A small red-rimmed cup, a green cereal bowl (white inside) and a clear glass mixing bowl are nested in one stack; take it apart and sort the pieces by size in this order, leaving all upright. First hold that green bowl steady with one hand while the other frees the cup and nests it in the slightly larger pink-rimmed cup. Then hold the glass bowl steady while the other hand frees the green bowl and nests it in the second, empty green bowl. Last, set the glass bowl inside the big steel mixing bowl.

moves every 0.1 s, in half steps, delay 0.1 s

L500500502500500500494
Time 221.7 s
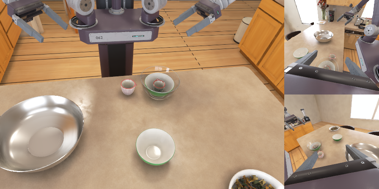C546 R424594410579546459456495410110e410528473 L544593434420552469471513595110e551533489

R506502501 L498506502500502498500
R514504503500496502497 L496516502499506494478
R530510503501492506500 L494532503501512486500
R549518505501490508494 L492550505500518478483
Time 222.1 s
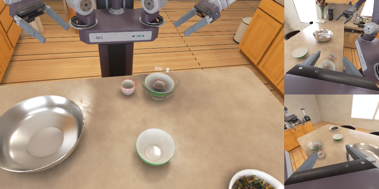C546 R426595410579547461458495409110e411528473 L544595435421554471474514596088e551533489

R569528505501486510500 L490564505501522474500
R585534507501482512497 L491568507501524472484
R593538508501478514500 L491568507501524472500
R598538510501478514496 L491568507499524472483
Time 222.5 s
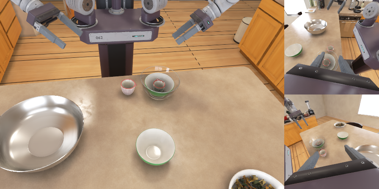C546 R442601411579554470469493405101e416527473 L542609436429568483493516598055e549533485

R597538508499478514500 L490570505499524472500
R597538508499478514497 L490574505499524472483
R595538508502478516500 L492574505501524472500
R595538508501480514497 L495572507501524472490
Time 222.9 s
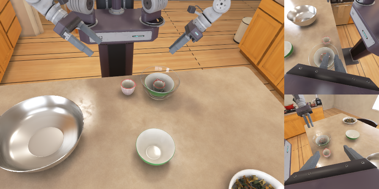C546 R463610413577562484486491401094e423526471 L540625437441581495514516598021e546534481

R595538508501480514500 L497568506499524470500
R596538510501478514497 L498564504499524470500
R595538508499478514500 L500558504499524472500
R595538508499480514496 L502554504501522472500
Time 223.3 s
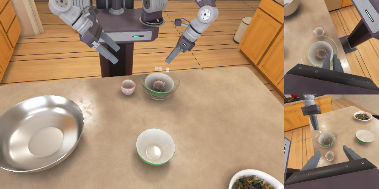C546 R483618415571571496503492400088e430528466 L539639437459591505534510594011e543535476

R595536508499480514500 L504546504500520476500
R597536508501478512500 L502534504498516482500
R595538506501480512500 L502518504499508488500
R593542506499482512494
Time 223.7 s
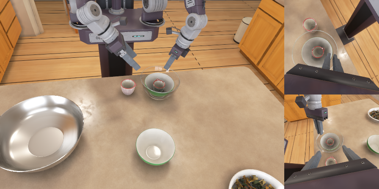C546 R504627416563578508520494402084e441532458 L540648438474596509547504588011e539536471

R589548509499480512500
R583556509501478512500 L498498502500500500500
R567560509501480512500
R545560509499482512500
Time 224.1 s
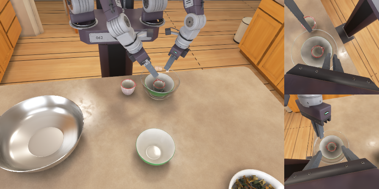C546 R522638418552583517535498406078e456542450 L540649438476597509547503588011e539536471

R525548507499486508500
R511534507498490504500
R502518504
R498506502500498500500
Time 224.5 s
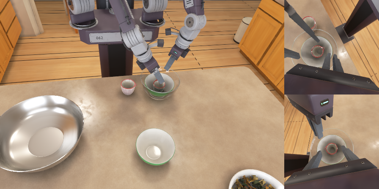C546 R527647419545586522544500410078e464551445 L540649438476597509547503588011e539536471

R498500500500500500500
R498498500
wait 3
R496496502 L496498502
L494496505
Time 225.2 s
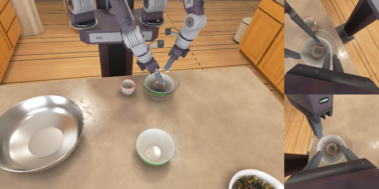C546 R527648419545586522544500410078e465551445 L540649438476597509547503588011e539536471

hold
L498498502
hold
hold
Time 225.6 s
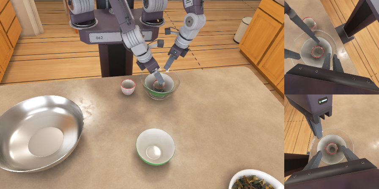C546 R527647419545586522544500410078e464551445 L540648438476597509547504588011e538536472

L498506500
L498516500500502500500
L498526500
R498500502 L498530500
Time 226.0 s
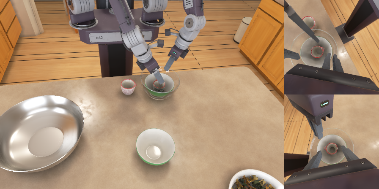C546 R527647419545586522544500410078e464551445 L540650438476597510548503588011e539537470

R500504504500496500500 L498530502
R505512508500490500500 L498526502
R509524509502480498500 L500520502
R513534511502474498500 L500514502
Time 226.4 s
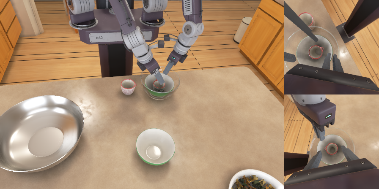C546 R528649420544587524547500412078e465553445 L540657438475596510548503588011e541540467

R515540512502472496500 L498508502
R517540512502472496500 L498506502
R513534509502480498500 L496506500
R507526507500488498500 L494508499
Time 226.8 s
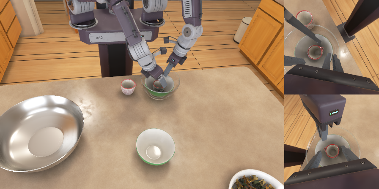C546 R531657422540585533563500423078e470563440 L540659437476597510548503588011e541541465

R500520504 L492514499496500502500
R498514502 L490516499494500503500
R498508500500500500500 L492512501494500503500
L496506500
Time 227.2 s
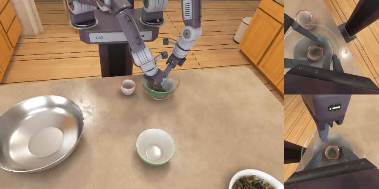C546 R532662422539585536567500426078e472568439 L539661437475596508548506587011e542543464

hold
L498500502500500500489
hold
hold
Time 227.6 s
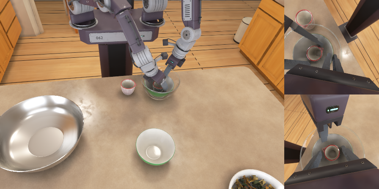C546 R532662422539585536568500426078e472569439 L539662437474596507548507587008e542543464

hold
hold
hold
R498498500500500500460
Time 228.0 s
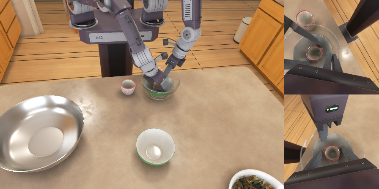C546 R532662422539585536568500426078e472569439 L539662437473596506548508587007e542543464

R498498500500500500460
R496498502500500500460
R496498502500500500460
R498498502500500500490
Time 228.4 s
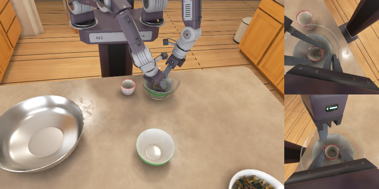C546 R532662422539585536568500426057e472569439 L539662437473596506548508587007e542543464

R498498502500500500490
R498494502500500498490
R498484500
R496468496500504500500
R491450493500512500500
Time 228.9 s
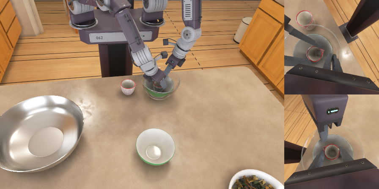C546 R532660422539585536567500426057e472568439 L539662437473596506548508587007e542543464

R485432488500522500500
R478418480500530500500
R472418479500534500500
R466424481502534500500
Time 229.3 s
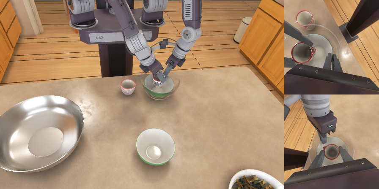C546 R529646418545585528553499415057e466556442 L539662437473596506548508587007e542543464

R456440486502534500500
R445460494500536502500
R432482505500536502500
R419500512500536502500
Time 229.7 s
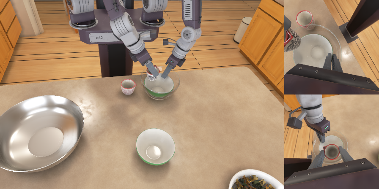C546 R519635416551585515529500404057e457543449 L539662437473596506548508587007e542543464

R415516515500534500500
R419530516502534500500
R429542513502534502500
R439546512500532502500 L500500502
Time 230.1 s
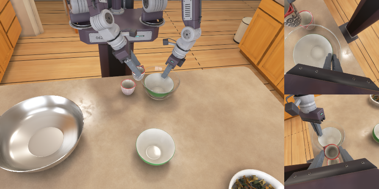C546 R502639418554584502503500400057e448535455 L538662437473596506548508587007e542543464

R455542509500524502500
R471530507500516502500
R484518506500508502500
R492506503
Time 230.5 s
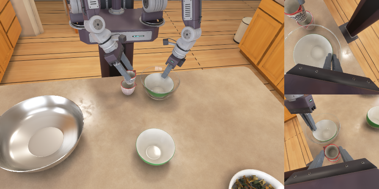C546 R494647420553585494487500401057e445535454 L539662437473596506548508587007e542543464

hold
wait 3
R500498502
R502498502
hold
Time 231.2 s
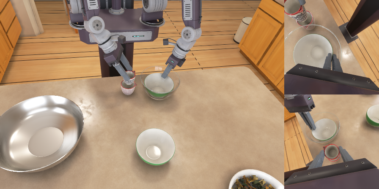C546 R494648420553585493487500401057e445535454 L539662437473596506548508587007e542543464

hold
hold
R496508502
R494520503
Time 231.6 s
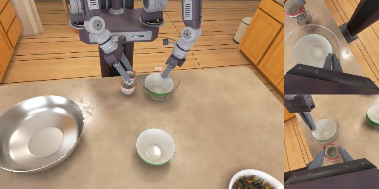C546 R494648420553585493487500401057e445535454 L539662437473596506548508587007e542543464

R494536505
R494546505
R494544503
R496534502
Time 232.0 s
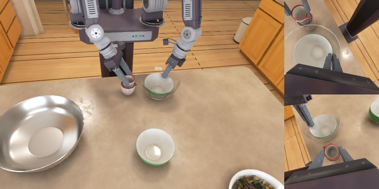C546 R493656420553585494487501401057e447539449 L539662437473596506548508587007e542543464

R498524502
R498516502500502500511
hold
hold
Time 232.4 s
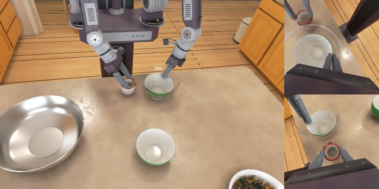C546 R493661420553585493487501401065e449543444 L539662437473596506548508587007e542543464

R500498502
hold
hold
hold
R496488502498496500497
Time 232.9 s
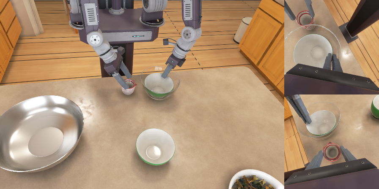C546 R493661420553585493486501401068e449543444 L539662437473596506548509587007e542543464

R494476505496492500500
R497456510494484499500
R506442517490474499476
R530448535488468499500
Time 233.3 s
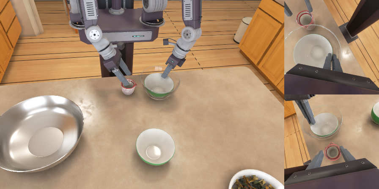C546 R493655421553584494495497400050e447540448 L539662437473596506548509587007e542543464

R556464555488466499487
R575478567488466497500
R584486572488464497490
R582492570488466497500
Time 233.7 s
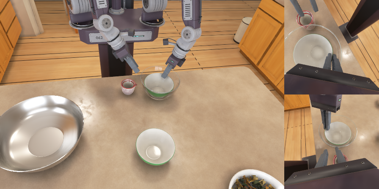C546 R507648434555584500522486404019e452535459 L539662437473596505548509587007e542543464

R573498561490470497500
R559514542494480499500
R545530524498490498500
R533536509
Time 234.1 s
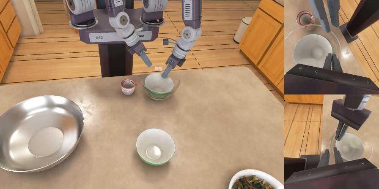C546 R519649443554584504536481409019e459536462 L539662437473596505548509587007e542543464

R524536502
R518528500
R510518501
R504508502
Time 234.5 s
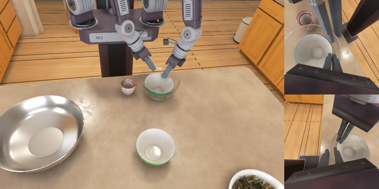C546 R524656444555583505537481409019e466541459 L539662437473596505548509587007e542543464

hold
hold
R498498502500500500480
hold
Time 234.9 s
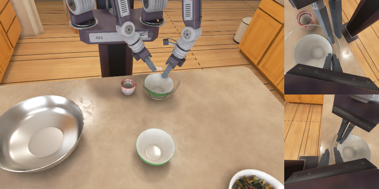C546 R525657444555583504537481409019e467542458 L539662437473596505548509587007e542543464

hold
R498500502
hold
hold
hold
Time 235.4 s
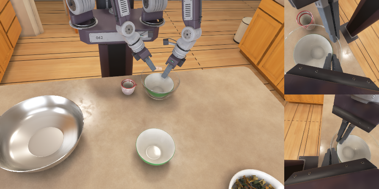C546 R525657444555583504537480409003e467542459 L539662437473596505548509587007e542543464

hold
R496500502
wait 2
L500496500496498500500
L500490498486498505500
L502482496481500510500
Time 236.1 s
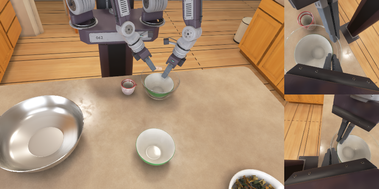C546 R525657444555583504537480409003e467542459 L539661436471596502548512587006e543543465

L502470496479500510500
L503452492481500510500
L505432487485500508500
L507414485
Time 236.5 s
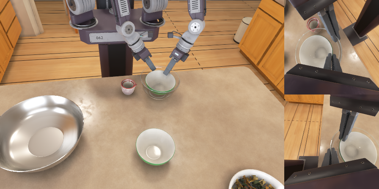C546 R525657444555583504537480409003e467542459 L540654435464593489546528584005e545539471

L506406479496498502500
L498418458498490502500
L485440433498482500500
L471466413498476500500
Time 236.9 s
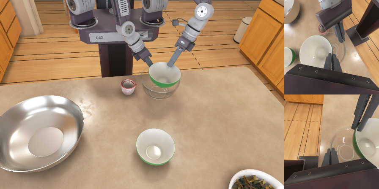C546 R525657444555583504537480409003e467542459 L541637428464592486542529586005e540533479

L462486403498472502500
L459494400496470502500
L459496398496468500500
L459496398496468500500
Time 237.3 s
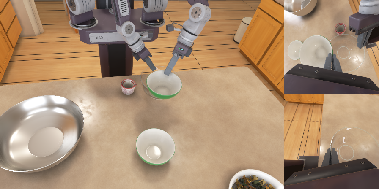C546 R525657444555583504537480409003e467542459 L534635407469593480524528593005e537535472

L459496398496468502500
L461496397494468503500
L461496397494468501500
L461498399494468501500
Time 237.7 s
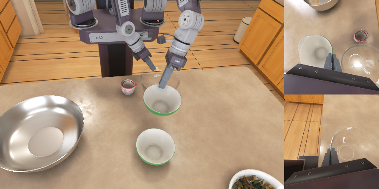C546 R525657444555583504537480409003e467542459 L526635386474593473501528596005e532542462

L461502399494468501500
L463512399496468500500
L466522403496470500500
L473528418494474501500
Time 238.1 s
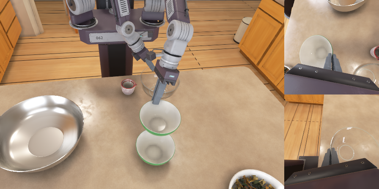C546 R525657444555583504537480409003e467542459 L519637365482593469479527594005e527555450

R498502502 L479528436494478501500
R498502502 L485522455494486501500
L493514473494492501500
L497504486496496500500
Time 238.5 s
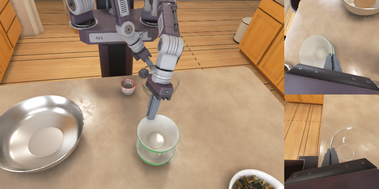C546 R525657444555583504537480409003e467542459 L515643353486593465467529590005e523572441

hold
hold
L500498500498500498500
hold
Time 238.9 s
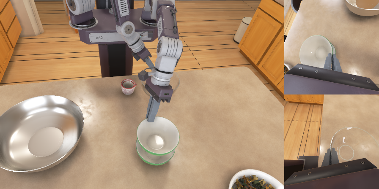C546 R525657444555583504537480409003e467542459 L515643352486592464465529589005e523575440

hold
L498506502
L500518502
L500534500
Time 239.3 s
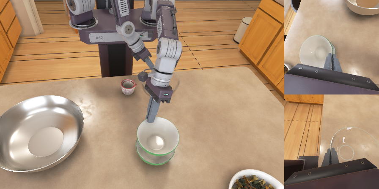C546 R525657444555583504537480409003e467542459 L515645352486592464465529589005e523575440

L500548502
L498546502
L498534500
L498522500
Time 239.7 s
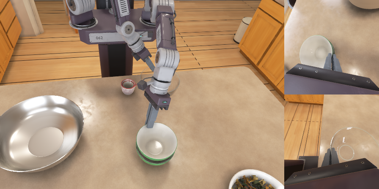C546 R525657444555583504537480409003e467542459 L515654352486592464465529589005e523578439

L498514500498500500512
L500506500
L500502502
hold
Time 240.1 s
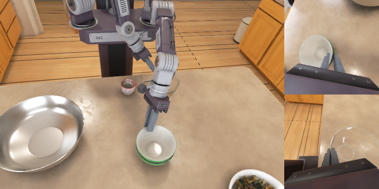C546 R525657444555583504537480409003e467542459 L515657352486592464465530589017e523580439

hold
hold
L501492506
R498500502 L501482510
R498492502498502498500 L504464516
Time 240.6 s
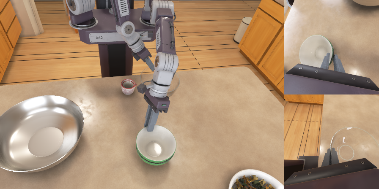C546 R525657444555583504537480409003e467542459 L515657352486592464465530589017e523579439

R498478502496502498500 L508448521500500500518
R498456500494502497500 L525438530
R498434496489504495500 L544434538500500500533
R493412493489510495500 L560436540
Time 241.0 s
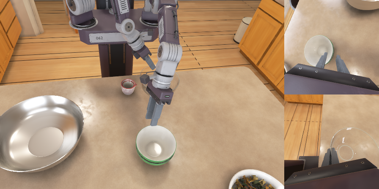C546 R524653444555583503536479409003e465540461 L518648356486592463465530589035e524568443

R486402485494516497500 L570440539502500500526
R467408469496518496500 L574444539
R445426449498520498500 L570448535502500500516
R427448437498520498500 L559454530
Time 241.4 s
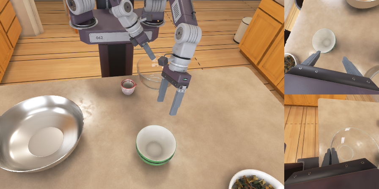C546 R521636441556583494525476406003e452530471 L532635364486592463465530589088e531556450

R417466432496520498500 L549462525502500498506
R413476433494520499500 L532474519
R411478433494522501500 L517484512
R411480433496520500500 L509492507
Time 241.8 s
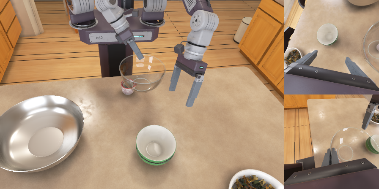C546 R504629427555582486511476404003e442526473 L543627369486592464466530589110e536551454

R410482431496520500500
R410484431494520501500
R412486431494520501500
R412486431494520501500 L498498504
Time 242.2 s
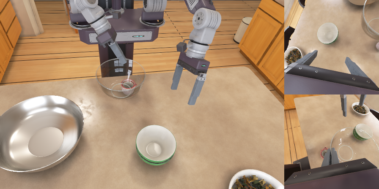C546 R486626413553582479497477403003e436526472 L544627369487592464466530589110e537551454

R410488431494520503500
R410492431494520503500
R410492429496520500500
R412494429496520500500
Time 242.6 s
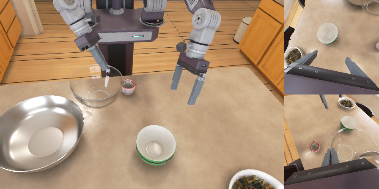C546 R468625399549583471484476404003e431527467 L544627369487592464466530589110e536551454

R410494429494520503500
R410494431494520503500
R412494431494520501500
R414496430494520501500
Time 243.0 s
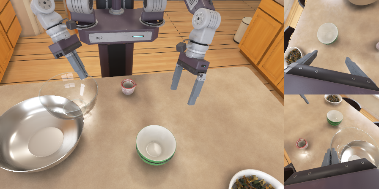C546 R449625384544583466471477407003e426531459 L544627369487592464466530589110e536551455

R417498432494518503500
R425498437494518503500
R440498448494516503500
R460498464494510503500
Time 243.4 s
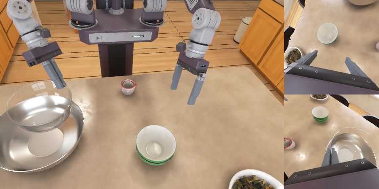C546 R433625370540583460459477412003e419536451 L544627369487592464466530589110e536551455

R476496478494506503500
R489494491
hold
hold
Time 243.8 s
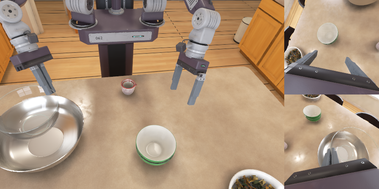C546 R426626364537583458454476414003e417539447 L544627369487592464466530589110e536551455

R500494502494500503500
hold
L502498504
L505498506
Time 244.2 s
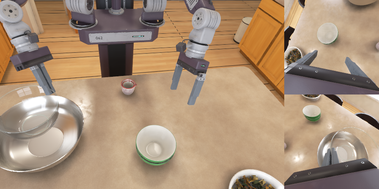C546 R426626364536582457454475414003e417539448 L544627369487592464466530589110e536551455

hold
hold
hold
R502504502494500503500
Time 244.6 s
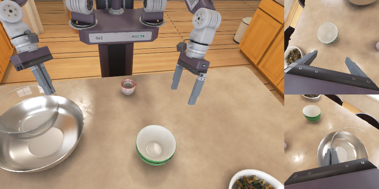C546 R426626364536582457454475414003e417539448 L544627369487592464466530589110e537551455

R502514502
R502534504
R502550504
R502566504
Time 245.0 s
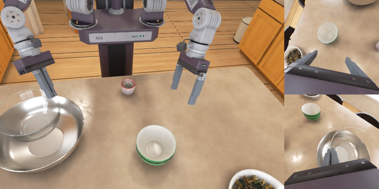C546 R427632364536582456455474415003e417540446 L544627369487592464466530589110e537551455

R500574504
R498574504
R498566504
R500548504
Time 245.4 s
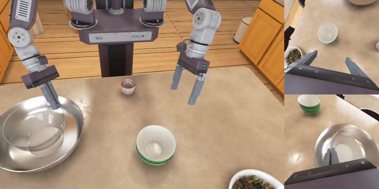C546 R427648364536582456455474415003e415547439 L544627369487592464466530589110e537551455

R500530504
R500516504
R500510502500500500518
R502504502
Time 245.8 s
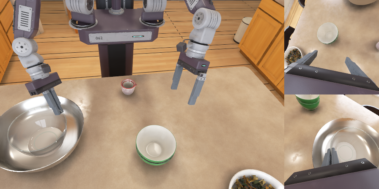C546 R427655364536582456455474415003e414551436 L544627369487592464466530589110e537551455

R500502502
hold
hold
hold
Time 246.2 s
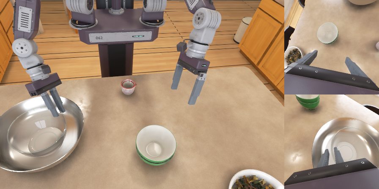C546 R427656364536582456455475415021e414552435 L544627369487592464466530589110e537551455

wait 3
R502498502
R504496502
hold
hold
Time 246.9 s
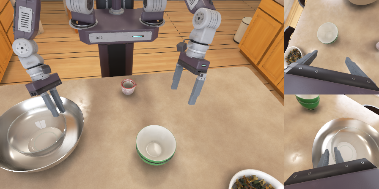C546 R427656364536582456455474415021e414552435 L544627369487592464466530589110e537551455

hold
R499492506
R493484511
R488468519
R481454526500500500522
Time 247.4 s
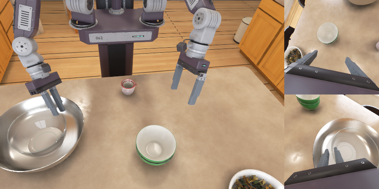C546 R427654365536582456455474415021e414551436 L544627369487592464466530589110e537551455

R472440537
R465432546500500500540
R459430549500500500540
R459434549502500500540
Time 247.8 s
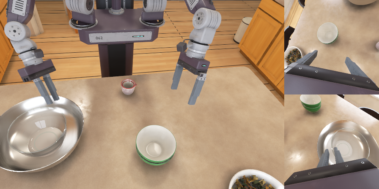C546 R421643371536582455454474415021e412542445 L544627370487592464466530589110e537551455

R462442544502500500540
R469454535502500500540
R480468524502500500540
R488480515500498500515
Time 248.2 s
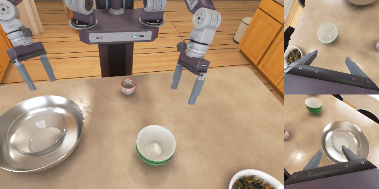C546 R413631380536582455454474415094e411535455 L544627370487592464466530589110e537551455

R495490509
hold
hold
hold
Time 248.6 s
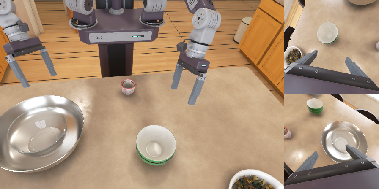C546 R411628382536582456455474415109e411534457 L544627369487592464466530589110e537551454

hold
hold
hold
hold
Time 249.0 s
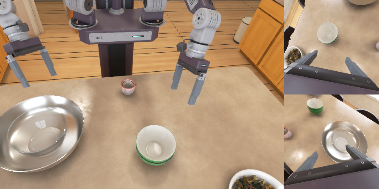C546 R411628382536582456455474415109e411534457 L544627370487592464466530589110e537551455

hold
hold
hold
hold
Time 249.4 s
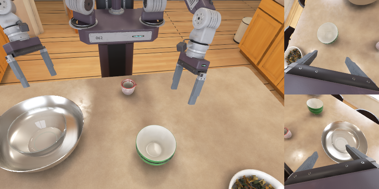C546 R411628382536582456455474415109e411534457 L544627370487592464466530589110e537551455

done
